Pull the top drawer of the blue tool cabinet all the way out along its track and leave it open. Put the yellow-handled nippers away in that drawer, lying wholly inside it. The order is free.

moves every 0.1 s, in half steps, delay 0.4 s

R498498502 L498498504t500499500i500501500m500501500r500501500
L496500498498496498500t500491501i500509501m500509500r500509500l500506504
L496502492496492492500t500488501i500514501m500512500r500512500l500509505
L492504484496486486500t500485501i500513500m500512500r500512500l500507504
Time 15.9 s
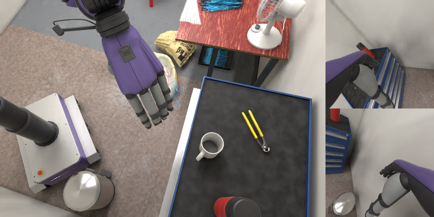C566 R328671262500600501546500411168t526482716i537682718m507683719r478684713l451681680e230684308 L470657331500600500453500588168t526518716i537318718m507317719r478316713l451319680e417650456

L490504478494482482500t500487500i500511500m500512500r500512500l501504502
L488508472492480478500t500487500i500512500m500512500r500512500l501508504
L490510468490480474500t500487500i500513500m500512500r500512500
L490512468488480472500t500487500i500512500m500512500r500512500l500508503
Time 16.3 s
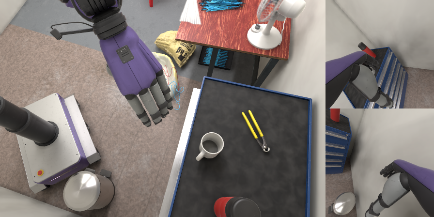C566 R328671262500600501546501411168t526482716i537682718m507683719r478684713l451681680e230684308 L470658330502600499450502587157t527510717i537327720m507325719r478324713l451325683e415651456

L490512468488482472500t500488500i500512500m500512500r500512500l500511503
L494516468488484472500t500490500i500512500m500512500r500512500l500513502
L496518468488486472500t500490500i500512500m500512500r500512500l499510500
L498522472488488470500t500491500i500512500m500512500r500512500
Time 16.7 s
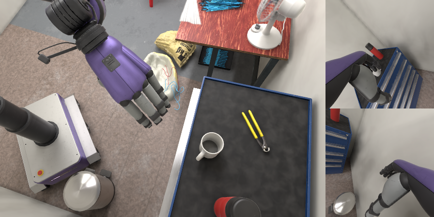C566 R328671262500600501546501411168t526482716i537682718m507683719r478684713l451681680e230683308 L469659324519598496438515577124t526493718i537344719m507340719r478340713l452335688e411657456

L502524474488490470500t500491500i500512500m500512500r500512500l499508499
L504526476486492470500t500491500i500512500m500512500r500512500l500511500
L508528478486492468500t500491500i500512500m500512500r500512500l500512500
L510532482484492468500t500491500i500505500m500512500r500512500l500512500
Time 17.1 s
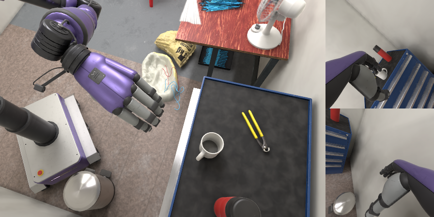C566 R328671262500600501546501411168t526482716i537682718m507683719r478684713l451681680e230683308 L470662316543590491433538564091t527477718i537361719m507358719r478357713l452354692e402666453

L512534484484494468500t500491500i500505500m500505500r500505500l500511500e426548478
L516534488484496468500t500497500i500501500m499500500r500504500l500505500e426544478
L518534492482496468500t500494499i500507499m500502499l500503500e422542472
L518536494482496470500t500498500i500501500m500503500
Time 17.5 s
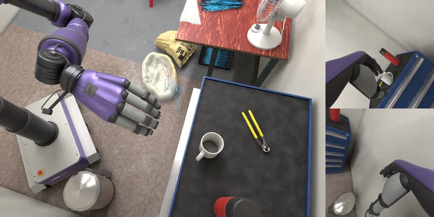C566 R328671262500600501546501411168t526482716i537682718m507683719r478684713l451681680e230683308 L473667310563576487439559553065t527466718i537377719m507374719r478373713l452366691e387678451

L518538496482498472500t500499500i500501500m500501500e440530466
L520538498482500472500t501488498i500505499m500503499e476516472
L522536500484500474500t500498500i500501500m500501500e512504480
L524538502482498474500t499501500i500498500m500500501e536498478
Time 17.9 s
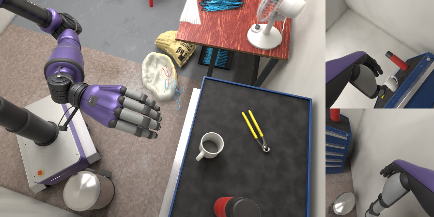C566 R328671262500600501546501411168t526482716i537682718m507683719r478684713l451681680e230684308 L478671307580558482453578541053t527459717i537381719m507378719r478379713l452374691e368687450

L528536500480500474500t499505501m500499501
L530536500480500476500
L532534502480500478500
L532534504480500480500
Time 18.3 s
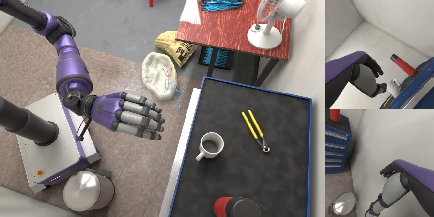C566 R328671262500600501546501411168t526482716i537682718m507683719r478684713l451681680e230684308 L482677306590536476471591529044t527453717i537383719m507380719r478379713l452375691e359691450

L528528504482500482500
L526522504486500488500
L520514504490500494500
L516508504494500498500
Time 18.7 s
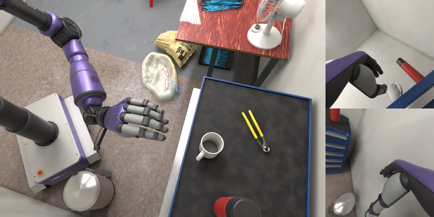C566 R328671262500600500546500411168t526482716i537682718m507683719r478684713l451681680e230684308 L487682305595511471492599512050t526456717i537380719m507380719r478379713l452375691e368689446

L510506506496498500500
hold
hold
hold
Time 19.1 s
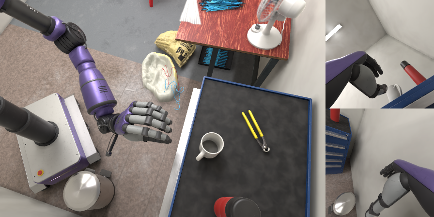C566 R328671262500600500546500411168t526482716i537682718m507683719r478684713l451681680e230684308 L491686304595496469504600500050t526456717i537380719m507380719r478379713l452375691e375688436

hold
L500500502500500500500
L500500502
hold
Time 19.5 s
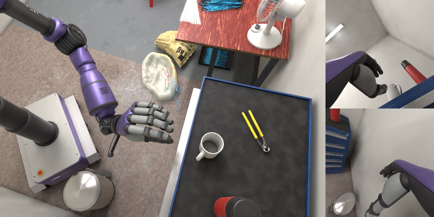C566 R328671262500600501546501411168t526482716i537682718m507683719r478684713l451681680e230684308 L492686304595496469504600498050t526456717i537380719m507380719r478379713l452375691e376689434

hold
hold
L498496504
hold
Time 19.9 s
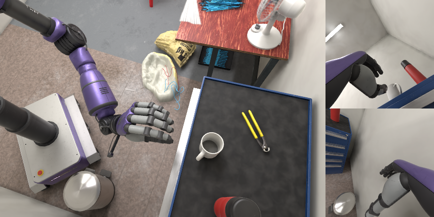C566 R328671262500600501546501411168t526482716i537682718m507683719r478684713l451681680e230684308 L492687304595496469504600499050t526456717i537380719m507380719r478379713l452375691e376689434

L498496504
hold
hold
hold
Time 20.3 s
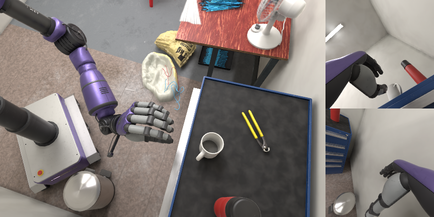C566 R328671262500600501546501411168t526482716i537682718m507683719r478684713l451681680e230684308 L492686305595496469503600499050t526456717i537380719m507380719r478379713l452375691e376689435

R498504502 L498502502
R498516502e502512490 L498514502e526508480
R498530502e504530490 L498530504e538518484
R500544502e502540492 L500546504e538530484
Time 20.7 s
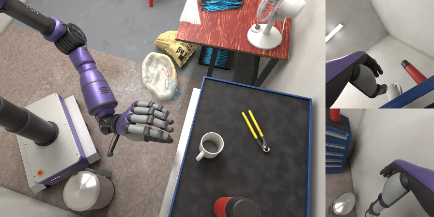C566 R328671262500600501546501411168t526482716i537682718m507683719r478684713l451681680e230684308 L492686305595496469503600499050t526456717i537380719m507380719r478379713l452375691e376689435

R500552504e498544496 L500552502e532532476
R498548504e500542496 L498546500e526534476
R498542502e504540494 L498538502e520536478
R498540502e506538494 L500538502e516538480
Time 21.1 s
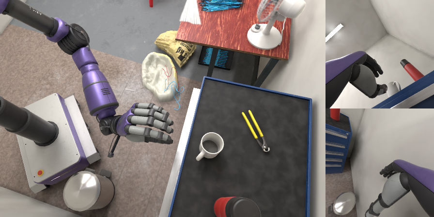C566 R328676262500600501546500411168t526482716i537682718m507683719r478684713l451681680e229687308 L492691305595497470503600499050t526456717i537380719m507380719r478379713l452375691e379690436

R498540502e506538494 L500540502e514540480
R498540502e506540494 L498540502e514540480
R500540502e506538494 L498540502e514540480
R500540502e506538494 L498540502e514540480
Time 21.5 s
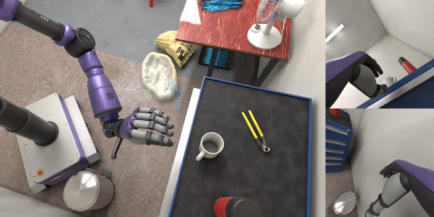C566 R328686262500600501546501411168t526482716i537682718m507683719r478684713l451681680e228697308 L492701305595496469504600498050t526456717i537380719m507380719r478379713l452375691e384697436

R500538502e508538494 L500538502e514540480
R498532502e510536492 L500532502e516538482
R498520502e514528490 L498520502e516532484
Le514516484
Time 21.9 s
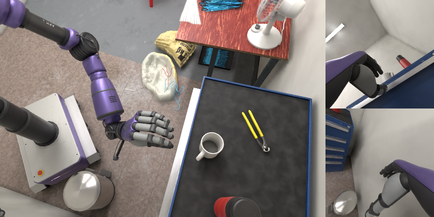C566 R328695262500600501546501411168t526482716i537682718m507683719r478684713l451681680e229706309 L492711305595496469504600499050t526456717i537380719m507380719r478379713l452375691e386704436

hold
hold
hold
hold
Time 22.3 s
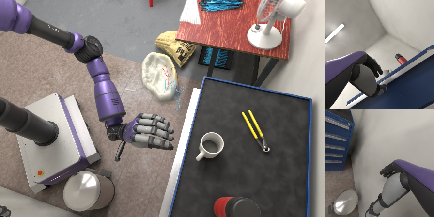C566 R328702262500600501546500411168t526482716i537682718m507683719r478684713l451681680e230714308 L492717305595496469504600498050t526456717i537380719m507380719r478379713l452375691e389711437

L522502496t500496501i500504501m500505500r500505500l500505500
L544502490
L554502486t500495500i500505500m500505500r500505500l500505500
L548502490t500494500i500507500m500505500r500505500l500505500
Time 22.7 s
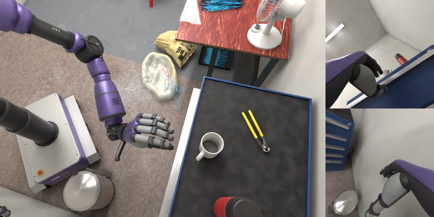C566 R328701262500600501546501411168t526482716i537682718m507683719r478684713l451681680e230714308 L492717305595496469503600499050t526456717i537380719m507380719r478379713l452375691e390711437

L530498494t500494500i500507500m500505500r500505500l500505500
R498498502 L516498498i500506500m500505500r500505500l501506500
L504500500t500495500i500507500m500506500r500505500l501506500
Lt500495500i500507500m500505500r500505500l500505500
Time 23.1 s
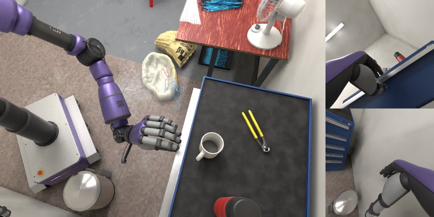C566 R328701262500600501546501411168t526482716i537682718m507683719r478684713l451681680e230715308 L501718302595495469505600498041t527452718i537385720m507385719r478384713l451380691e392711432

L498496502t500495500i500507500m500506500r500505500l500505500
L498496502t499495500i500502500m500506500r500505500l500505500
L498496502t499494500i500501499m500506500r500505500l500505500
Lt500494499m500501499r500505500l500505500
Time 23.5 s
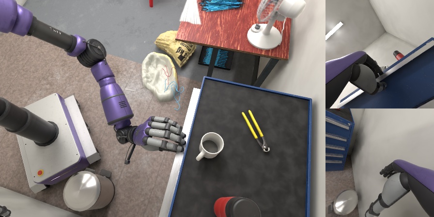C566 R328701262500600501546501411168t526482716i537682718m507683719r478684713l451681680e230715308 L504718301595496469504600498026t527445718i537394720m507392720r478391713l452388691e394710430

Lt501494498i500506499m500503499r500507500l500507500
Lt502481494i500513497m500506497r500503499
Lt503470489i499519494m501510496r501505498
Lt504465487i499519493m501510496r501506497
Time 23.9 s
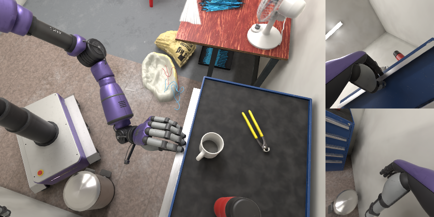C566 R328701262500600501546501411168t526482716i537682718m507683719r478684713l451681680e230715308 L504717301595496469503600499017t526440718i537397720m507397720r478397713l452394691e394710430

Li498519493m501510496r501505498l500501500
L494498504
L490498506
L482498508i499519493
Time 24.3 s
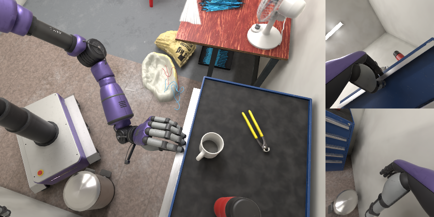C566 R328701262500600501546501411168t526482716i537682718m507683719r478684713l451681680e230715308 L504717301595496469504600499013t527438718i537399720m507398719r478398713l452400691e394710430

L476498510
L464498512
L452498516
L434498522
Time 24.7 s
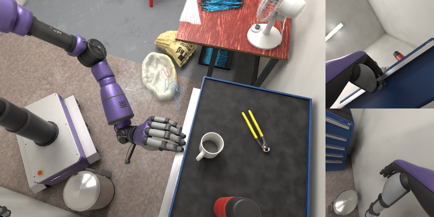C566 R328701262500600501546501411168t526482716i537682718m507683719r478684713l451681680e230715308 L504717301595495469505600499012t527438717i536399720m507399719r479399713l452401691e395710430

L420498526
L404498530
L394498532
L388500534
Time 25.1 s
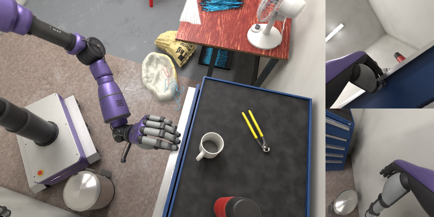C566 R328701262500600501546501411168t526482716i537682718m507683719r478684713l451681680e230714308 L497717303595495469505600499012t527438717i537400720m507399719r479399713l452401691e393711433

L386500536
L386500536
L386500534
L388500534
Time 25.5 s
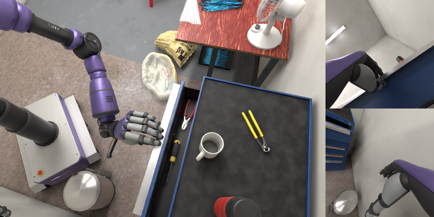C566 R328701262500600501546501411168t526482716i537682718m507683719r478684713l451681680e231714308 L478717309595496469504600500012t527438718i537400720m507399719r479399713l452401691e386712444

L386500534
L386498536
L388498534
L394500532
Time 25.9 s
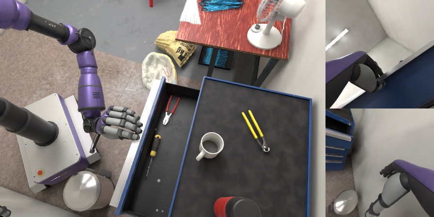C566 R328701262500600501546501411168t526482716i537682718m507683719r478684713l451681680e231714308 L455717317595496469504600500012t527438718i537400720m507399719r479399713l452401691e376713454

L402500530
L416498526
L430498522
L450498516
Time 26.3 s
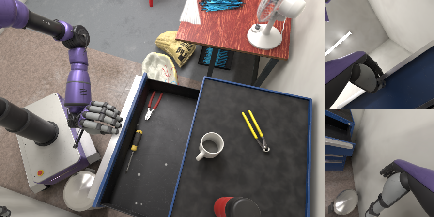C566 R328701262500600501546501411168t526482716i537682718m507683719r478684713l451681680e231714308 L432717324595496469504600500012t527438718i537400719m507399719r479399713l452401691e366714462

L466498512
L484498506
hold
L484498506
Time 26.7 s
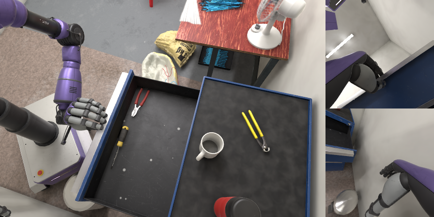C566 R328701262500600501546501411168t526482716i537682718m507683719r478684713l451681680e231714308 L416717329595495469505600499012t527438718i537400719m507399719r479399713l452401691e358714466

L484498506
Lt502474491i499514495m500507497r500503499
L486500506t501491498i500505499m500502499r500501500
Lt500501500i500499500m500499500r500499500l500499500
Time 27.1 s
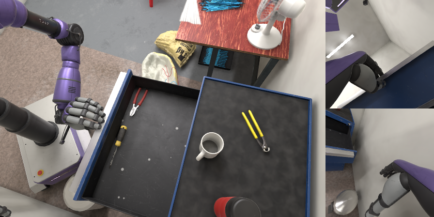C566 R328701262500600501546501411168t526482716i537682718m507683719r478684713l451681680e230715308 L415717329595495469505600499013t527438718i537400720m507399719r479399713l452401691e357714467

L490502504t500502500i500498500m500498500r500498500l500497500
Lt500502499i500497499m500497499r500497499l500496500
L500504502t500503499i500497499m500497499r500496499l500495500
Lt500511499i500488499m500490499r500488500l499484500
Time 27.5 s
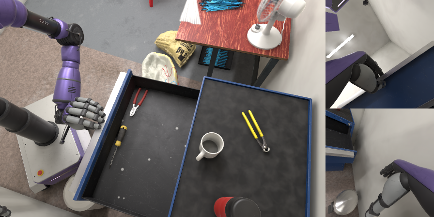C566 R328701262500600501546501411168t526482716i537682718m507683719r478684713l451681680e230715308 L415717329595495469505600499015t526439718i537398720m507398720r478398713l452401691e357714467

L504502500t500519500i499484499m501488499r500478500l500484500
L502500500i500479500m500480500r500484500l499479500
L494500502i500489500m500487500r500490500l501485500
L482500508m499493501r500498500
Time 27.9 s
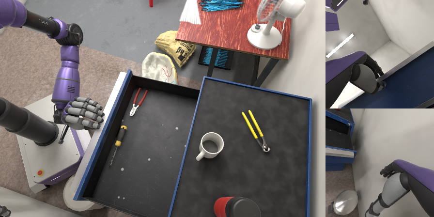C566 R328701262500600501546501411168t526482716i537682718m507683719r478684713l451681680e230715308 L414718330595496469504600499023t526443717i537394719m507394719r478393713l452396691e356714467

L464498514i500501500e476508494
L450498516m500501500
L446498516
L452500516
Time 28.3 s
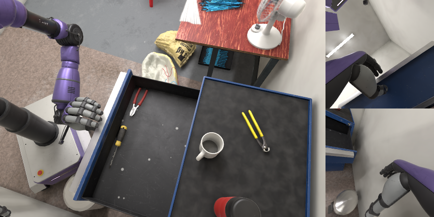C566 R328701262500600501546501411168t526482716i537682718m507683719r478684713l451681680e230715308 L414718330595496469504600499060t526461717i537374719m507374719r478374713l451372691e356714467

L472498510
hold
hold
hold
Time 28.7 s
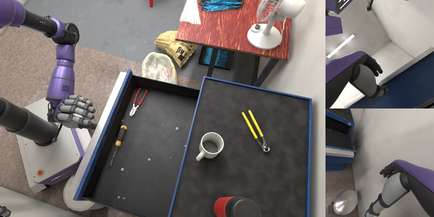C566 R328701262500600501546501411168t526482716i537682718m507683719r478684713l451681680e230714308 L404718333595497469503600499060t526461717i537374719m507375719r478374713l452370691e350714470

hold
hold
Lt500502501i500498501m500501500
Lt500513503i498484504m500514494r500509496l500502499
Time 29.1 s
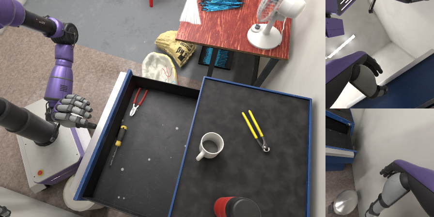C566 R328701262500600501546501411168t526482716i537682718m507683719r478684713l451681680e230714308 L401718333595496469503600499060t526461717i537375719m507375719r478374713l452370691e348714470

Lt500533503i495463503m502542460r501533476l505526492
Lt501542500i492458499m503544433r503552442l511555466
Lt501541496i492463494m504527432r504544419l510555435
Lt500526495i495479495m502505459r503518434l507530428
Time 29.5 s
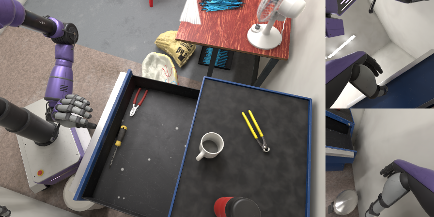C566 R328701262500600501546501411168t526482716i537682718m507683719r478684713l451681680e230714308 L401718334595496469504600499062t526463718i537373720m507376719r478374713l452370691e349714470

Lt500513497m500503484r501502465l502507456
Lm500502490
Lr500500496l501500497
L498488502t500486502i500507502l500499494
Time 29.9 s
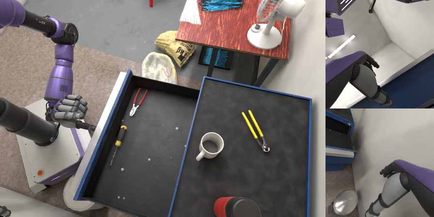C566 R328701262500600501546501411168t526482716i537682718m507683719r478684713l451681680e230714308 L401718334595496469503600499104t527506719i529328720m510422652r481428652l462426654e349714470

L498468502498498502500t500482502i500511502
L502442504498496504500i500511502
L504422506498496506500t500490500i500512500
L508408508496496508500t500490500i500511500
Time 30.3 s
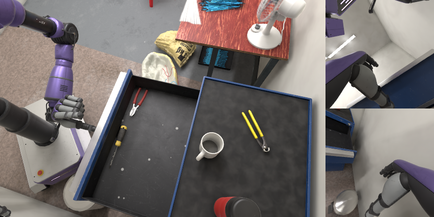C566 R328701262500600501546501411168t526482716i537682718m507683719r478684713l451681680e230714308 L401718333595496469504600499121t526518716i527318717m510424631r483430617l463433609e349714470

L514398512494496508500t500490499i500510499
L526396516492496508500t500490500i500511500
L544404522492496508500t499490500i499512500
L562418526492494510500t499489500i499513500
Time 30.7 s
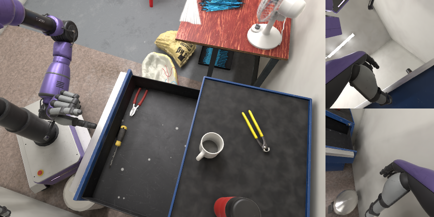C566 R328701262500600501546501411168t526482716i537682718m507683719r478684713l451681680e230714308 L402705334596500472499600498092t527498718i527335720m510424631r483430616l463432605e348713473

L580434526492494510500t500491500i500511500
L590452522492494510500t500491500i500512500
L598468520494494510500t500491500i500512500
L602480518494494512500t500491500i500512497
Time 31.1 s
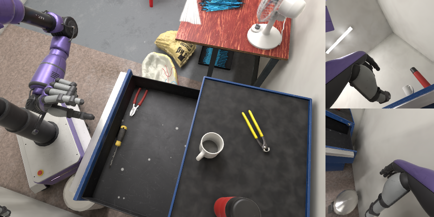C566 R328701262500600501546501411168t526482716i537682718m507683719r478684713l451681680e230714308 L410685337596510476488599495072t526485718i526350720m510424630r483430616l463432605e349710477

L604486514494494514500t500491498i500512488
L604492510496494516500t500491491i501512482e544512460
L606494508496492516500t501491487i502509483e548514454
L606496506496492516500t500495490i501504491e548516448
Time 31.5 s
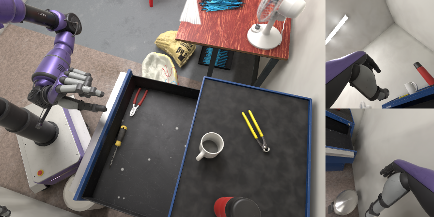C566 R328701262500600501546501411168t526482716i537682718m507683719r478684713l451681680e230715308 L431677341595520478477597491052t526473718i526365719m510424630r483430616l463432605e355708478

L606500504496492518500t500500499i501502496e550516444
L606500504498494518500t500498498e554514442
L608500502498494520500t502494491e558512440
L608504500498494520500e562510436
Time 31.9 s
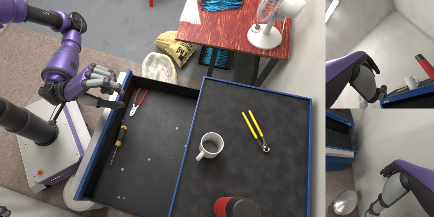C566 R328701262500600500546500411168t526482716i537682718m507683719r478684713l451681680e230715308 L454677342593532480465593487032t527461707i528380700m511424630r483430616l463432605e364706476

L608502498496494520500t500497499i500503499m500500498r500500499l500500498e566504432
L608502498498494522500t500503503i499500500m500499500r500499500l500500499e570500430
L610500496498496522500t501499497i500499500r500500501e572496428
L610502494498496522500t500497498i500502500m500500499r500500499e576490428
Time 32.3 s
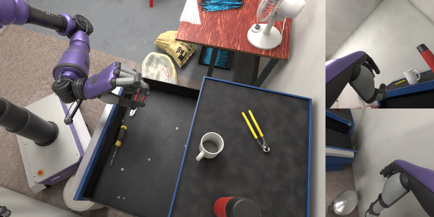C566 R328701262500600500546500411168t526482716i537682718m507683719r478684713l451681680e230715308 L477679341587547483451586485027t528456700i529381698m511424630r483430616l463432605e373707469

L610502494498496524500t500498496i500500501m500500501r500500501l501500501e578484426
L610502494498496524500t500500498e580478422
L610500492498496524500i500499500m500500501r500500501e580474420
L610502492498496524500e580468418
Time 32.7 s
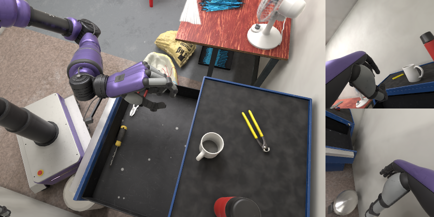C566 R328701262500600500546500411168t526482716i537682718m507683719r478684713l451681680e230715308 L500681339578561485437576482027t529456698i529381697m511424630r483430616l462432604e386706459

L612502490498496526500e580460414
L610500490496496526500e578454412
L606500490496496524500e576450412
L598502490498496524500e576438426
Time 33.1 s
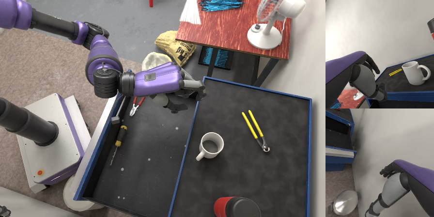C566 R328701262500600500546500411168t526482716i537682718m507683719r478684713l451681680e230715308 L522683336564576487424561480026t528455696i529381698m511424630r483430616l463432605e401701446

L588500492498498520500e568438430
L580498494498498518500e554446426
L572500494496498516500e544452420
L568500494496496514500
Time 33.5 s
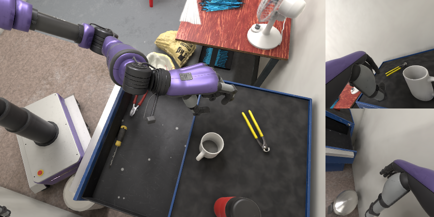C566 R328701262500600500546500411168t526482716i537682718m507683719r478684713l451681680e230715308 L544686332546588489413543477026t528455696i529381698m511424630r483430616l463432605e417691431

L560502492498498512500
L558504492498498512500
L554502494498496512500
L548504494498496510500
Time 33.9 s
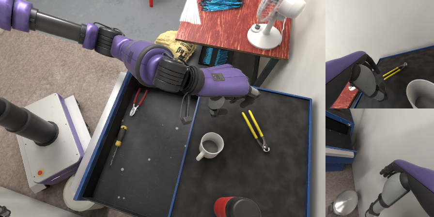C566 R328701262500600500546500411168t526482716i537682718m507683719r478684713l451681680e230715308 L558687330531594490407528476026t528455696i529381698m511424630r483430616l463432605e430678417

L544504494498496508500
L538506496498496508500
L528506500498498506500
L516504500500498502500
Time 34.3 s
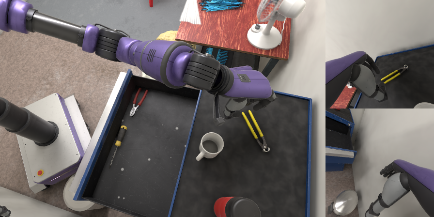C566 R328701262500600500546500411168t526482716i537682718m507683719r478684713l451681680e230715308 L572689327515599491404512474026t528455696i529381698m511424630r483430616l463432605e437666402

L506502502500498498500
L500500502500498496500
hold
hold
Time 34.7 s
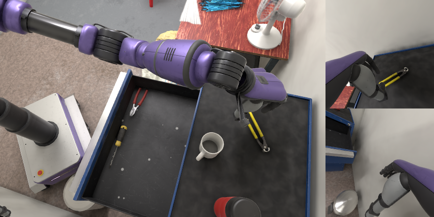C566 R328701262500600500546500411168t526482716i537682718m507683719r478684713l451681680e230715308 L579691326504600491404501473026t528455696i529381698m511424630r483430616l463432605e441653390

hold
L498498500
L500504490
L504512476
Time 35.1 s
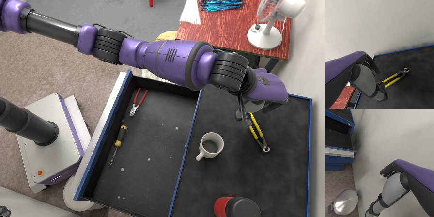C566 R328701262500600501546501411168t526482716i537682718m507683719r478684713l451681680e230714308 L579691325505600492404502472026t528455696i529381698m511424630r483430616l463432605e441651388

L510524456
L512534444
L508536452
L502534470
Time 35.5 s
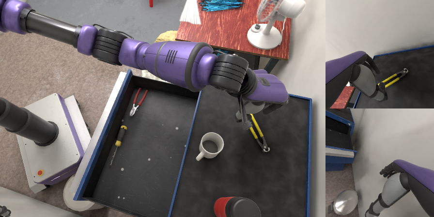C566 R328701262500600501546500411168t526482716i537682718m507683719r478684713l451681680e230714308 L580692324505600491404502472026t528455696i529381698m511424630r483430616l463432605e441651387

L498530488
L496528498
L496526502
L496524504
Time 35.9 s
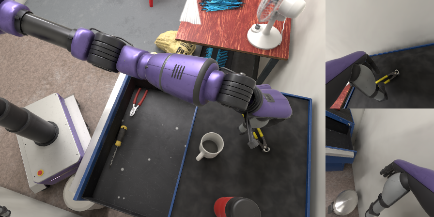C566 R328701262500600500546500411168t526482716i537682718m507683719r478684713l451681680e230714308 L583699313503600492404500472026t529455696i529381698m511424630r483430616l463432605e441644375

L496514504
hold
hold
hold
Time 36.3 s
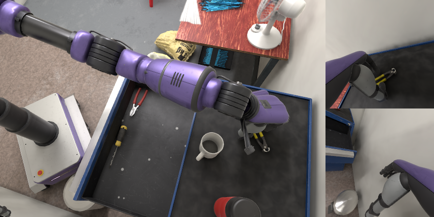C566 R328701262500600501546501411168t526482716i537682718m507683719r478684713l451681680e230714308 L583706312505600492404502472026t529455696i529381698m511424630r483430616l463432605e440646374

Lt501495500i500505500
hold
hold
Li500505500
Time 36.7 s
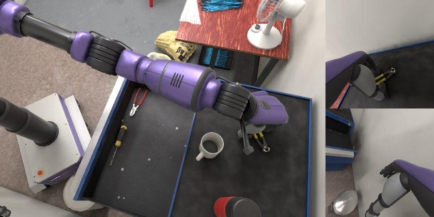C566 R328701262500600501546501411168t526482716i537682718m507683719r478684713l451681680e230714308 L583706311505599491404503472026t528455695i529381698m511424630r483430616l463432605e440647374

hold
Li501505500
Li501505500
hold
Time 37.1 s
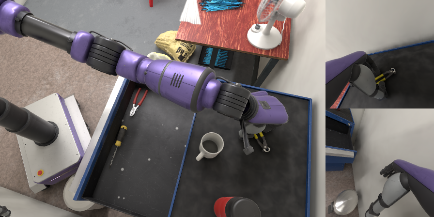C566 R328701262500600501546501411168t526482716i537682718m507683719r478684713l451681680e230714308 L583706312506599491404503472020t529451695i529385698m511424630r483430616l463432605e440647374

Li500505500
Li500505500
hold
Lt501493499i501505498m500499498r500500497l500499498
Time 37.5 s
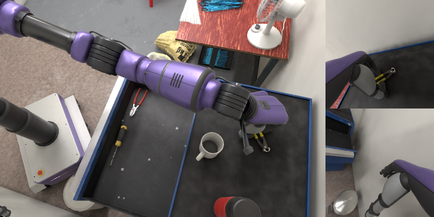C566 R328701262500600501546501411168t526482716i537682718m507683719r478684713l451681680e230714308 L583706311506599491404503472017t529451695i530390698m511424630r483430616l463432605e440647374

Lt501485496i502511494m500500495r500500495l501500495
Lt502480494i503517491m500501494r500500495l501499495
Lm500500494r500500495l501499496
Lt502481495i503517493m500500494r500500495l501499496
Lm500500495r500499495l501499496
Lm500500495r500499495l501499496
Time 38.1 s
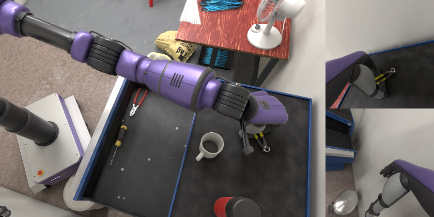C566 R328701262500600501546501411168t526482716i537682718m507683719r478684713l451681680e230714308 L583706312506599491404503472013t529449695i531394697m511424627r483430613l463431602e440647374

L494500506i503518492m500500495r499499495l500499496
Lm500500495r499499495l500499496
L494500504m500499495r499499495l500499496
L494498504
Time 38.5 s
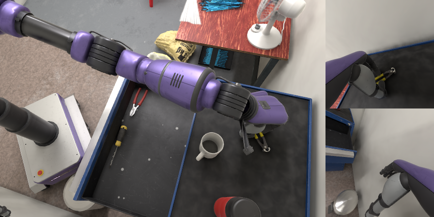C566 R328701262500600501546501411168t526482716i537682718m507683719r478684713l451681680e230714308 L583706312505599491404503472012t529447695i531394697m511424619r483430607l463430596e440647374

Lm500498497r500498497l500498498
L494498506t501484494i502515493m500498498r500497499
L496496506
L496494504t502483494i503516493m500499500r499498499
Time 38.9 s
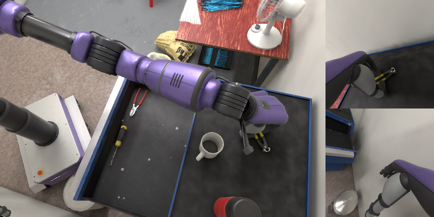C566 R328701262500600501546501411168t526482716i537682718m507683719r478684713l451681680e230714308 L583706312505599491404503472012t530447695i531394697m511424613r483429601l462429591e440647374

L494492504
L494490504t502482494i503517492
L494488506
L494480508
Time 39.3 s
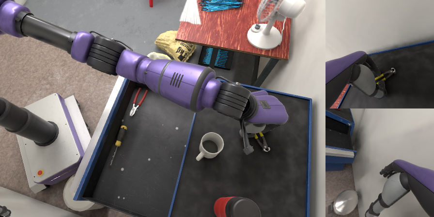C566 R328701262500600501546501411168t526482716i537682718m507683719r478684713l451681680e230714308 L583706312505599491404503472012t529447695i530394697m511421610r483426599l462427589e440647374

L492470512500502500500
L488458522500506500500
L480448536498508502500
L470442554498510502500
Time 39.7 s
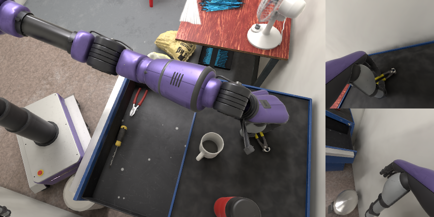C566 R328701262500600501546501411168t526482716i537682718m507683719r478684713l451681680e230714308 L583705312505599492404503472012t529446696i530394698m511421610r482426598l461426589e440647374

L458444566498510504500e504516554
L448454570500510506500e498522550
L442462572500510508500e488532524
L432472570500510510500e482540514
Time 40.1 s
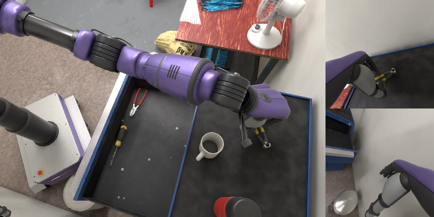C566 R328701262500600501546501411168t526482716i537682718m507683719r478684713l451681680e230714308 L581697315506599492403504476012t529446696i530394698m511421610r482426598l461426589e440650381

L424480564500510510500e482536522
L418490560502510510500
L414496554504508510500
L406504544504510510500
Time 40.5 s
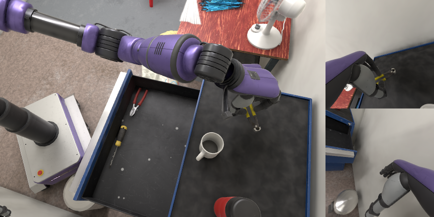C566 R328701262499600501546501411168t526482716i537682718m507683719r478684713l451681680e231714308 L571686329509599490402507483012t529446696i530394698m511421610r482426598l461426589e438662399

L398512536504510512500
L392520530504510512500
R498498502 L392526524504510512500
L392534514504510512500
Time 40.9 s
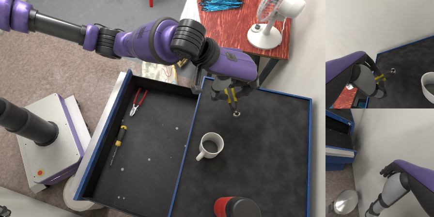C566 R328701262499600501546501411168t526482716i537682718m507683719r478684713l451681680e231714308 L554682342509599489401507489012t529446696i530394698m511421610r482426598l461426589e431676414

L394540506504510512500
L396546498504510512500
L398550494504510510500e464532508
L402558490504510510500
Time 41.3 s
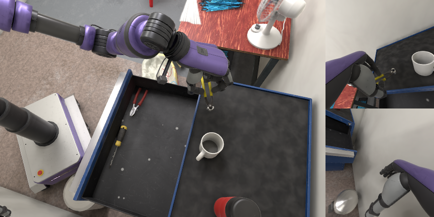C566 R328701262499600501546501411168t526482716i537682718m507683719r478684713l451681680e231714308 L533686350508599488400508496012t529446696i530394698m511421610r482426598l461426589e420689425

L406562488504510508500
L410568484502510508500
L412574482502510508500
L418580480500510508500
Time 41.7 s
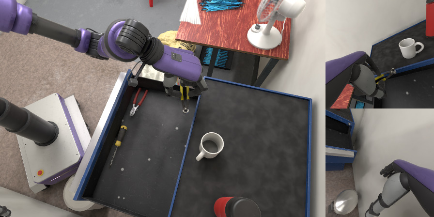C566 R328701262499600501546501411168t526482716i537682718m507683719r478684713l451681680e231714308 L511695351506599489400507502012t529446696i530394698m511421610r482426598l461426589e407700432

L426584478500510506500
L436590480500510506500e446526508
L444596482500508504500e448522508
L458590486500506504500e454520506
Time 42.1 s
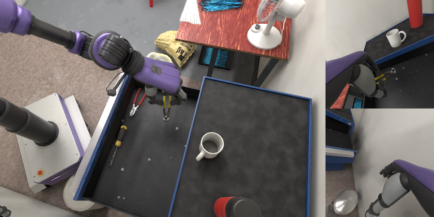C566 R328701262500600501546501411168t526482716i537682718m507683719r478684713l451681680e230714308 L491709348505599490401506509012t529446696i530394698m511421610r482426598l461426589e392710437

L470580490498506502500
L482562494498506502500
L490550500
L496532502498502500500
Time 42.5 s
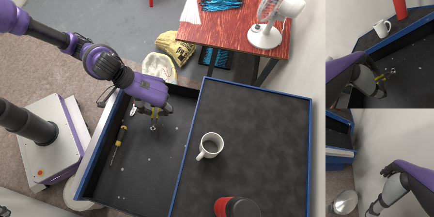C566 R328701262500600501546501411168t526482716i537682718m507683719r478684713l451681680e230714308 L478728344502600490401504515012t529446696i530394698m511421610r482426598l461426589e377716443

L496520502
L498508502
hold
hold
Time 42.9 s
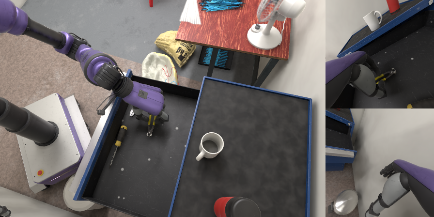C566 R328701262500600501546501411168t526482716i537682718m507683719r478684713l451681680e230714308 L473742342501600490402503519012t529446696i530394698m511421610r482426598l461426589e368719446

L498498502
hold
hold
L498500502
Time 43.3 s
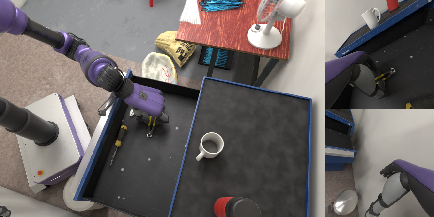C566 R328701262500600501546501411168t526482716i537682718m507683719r478684713l451681680e230714308 L473746342501599489402503519012t529446696i530394698m511421610r482426598l461426589e366719447

hold
hold
hold
Lt501489496i502510496
Lt500498499i500502499l500500501
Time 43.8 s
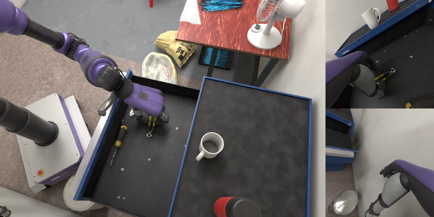C566 R328701262500600501546501411168t526482716i537682718m507683719r478684713l451681680e230714308 L473746342501599489402503519012t529446696i530394698m511421610r482426598l461426589e366720447

Lt500501500i500499500l500500501
Lt500503500i500497500l501500500
Lt500504500i499496500l501500500
Lt500506500i499492500m500501503r500501502l501501502
Lt499509505i498487504m500501509r500503507l500501503
Lt499505501m500503513r500502506l501503505
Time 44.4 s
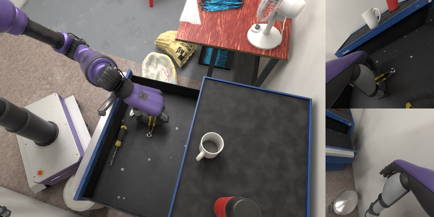C566 R328701262500600501546501411168t526482716i537682718m507683719r478684713l451681680e230714308 L473746342501599489402503519013t529447696i530394697m511421610r482425598l461426590e366720447

Li499494503m500502513r500502511l502504510
Lt497505500m500501509r501501509l501503508
Lt499502500m500500506r501501508l500499505
Lt500501500r500500504l501500503
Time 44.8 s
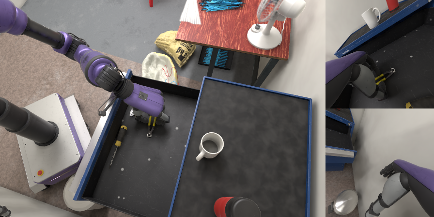C566 R328701262500600501546501411168t526482716i537682718m507683719r478684713l451681680e230714308 L473746342501599490402503519024t529454697i529385699m511422614r482427601l461427591e366720447

L500500502t500499500r499500503
L500498502t500499500l501501502
L498490502t500499500i499499500l501501502
L498478502t500500502
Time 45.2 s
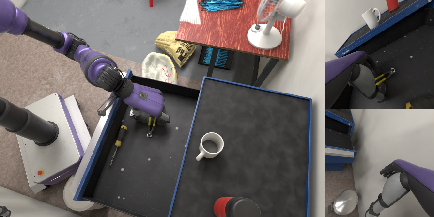C566 R328701262500600501546501411168t526482716i537682718m507683719r478684713l451681680e230714308 L473746342501599490402503519030t527458698i528379701m511424628r483429613l462431601e366719447

L500460502
L502438502
L502420502i500501500m500500501
L504406502498502500500e568482472
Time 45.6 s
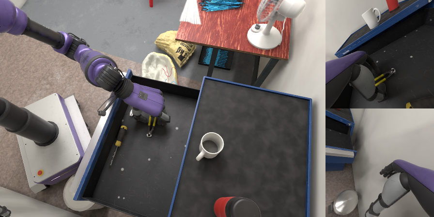C566 R328701262500600501546501411168t526482716i537682718m507683719r478684713l451681680e230714308 L473745342501599490402503519029t527457697i528379701m511424629r482429616l463431603e366719447

L506400504
L506396506498502500500
L506400506496504498500
L504414504
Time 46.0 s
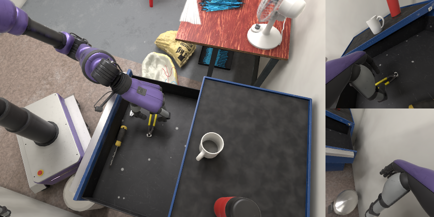C566 R328701262500600501546501411168t526482716i537682718m507683719r478684713l451681680e230714308 L473734342502599489402504519029t527457699i528378701m511424629r482429616l463432604e371718445

L504432504498502500500
L502454502498502500500
L500472502498502500500
hold
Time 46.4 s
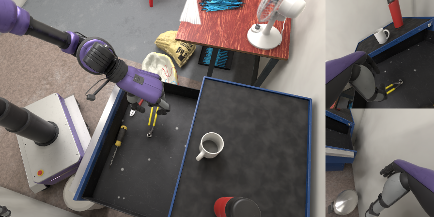C566 R328701262500600501546501411168t526482716i537682718m507683719r478684713l451681680e230715308 L475713343504599486402507520029t527457699i528379701m511424630r482429616l463432604e382715442

L500496502
hold
hold
hold
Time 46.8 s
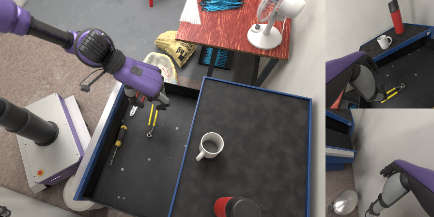C566 R328702262500600501546501411168t526482716i537682718m507683719r478684713l451681680e230715308 L475703343504599485403507521029t527457699i528379701m511424630r482429616l463432604e388712439

hold
L498498502
hold
hold
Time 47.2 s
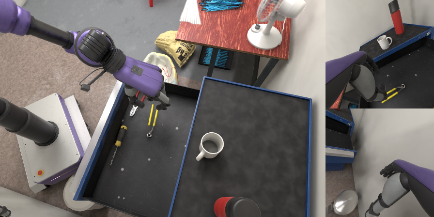C566 R328701262500600501546501411168t526482716i537682718m507683719r478684713l451681680e230715308 L476702343504599485403507521029t527457699i528379701m511424630r482429616l463432604e388712439

hold
hold
hold
hold
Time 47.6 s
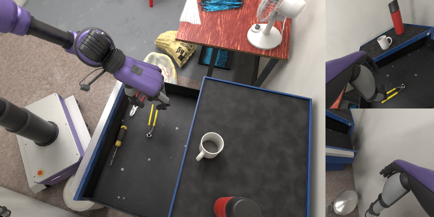C566 R328701262500600501546501411168t526482716i537682718m507683719r478684713l451681680e230715308 L475702343504599485403507521029t527457699i528379701m511424630r482429616l463432604e388712439

hold
hold
hold
hold
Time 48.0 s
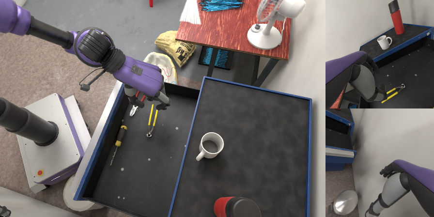C566 R328701262500600501546501411168t526482716i537682718m507683719r478684713l451681680e230715308 L475702343504599485403507521029t527457699i528379701m511424630r482429616l463432604e388712439

done
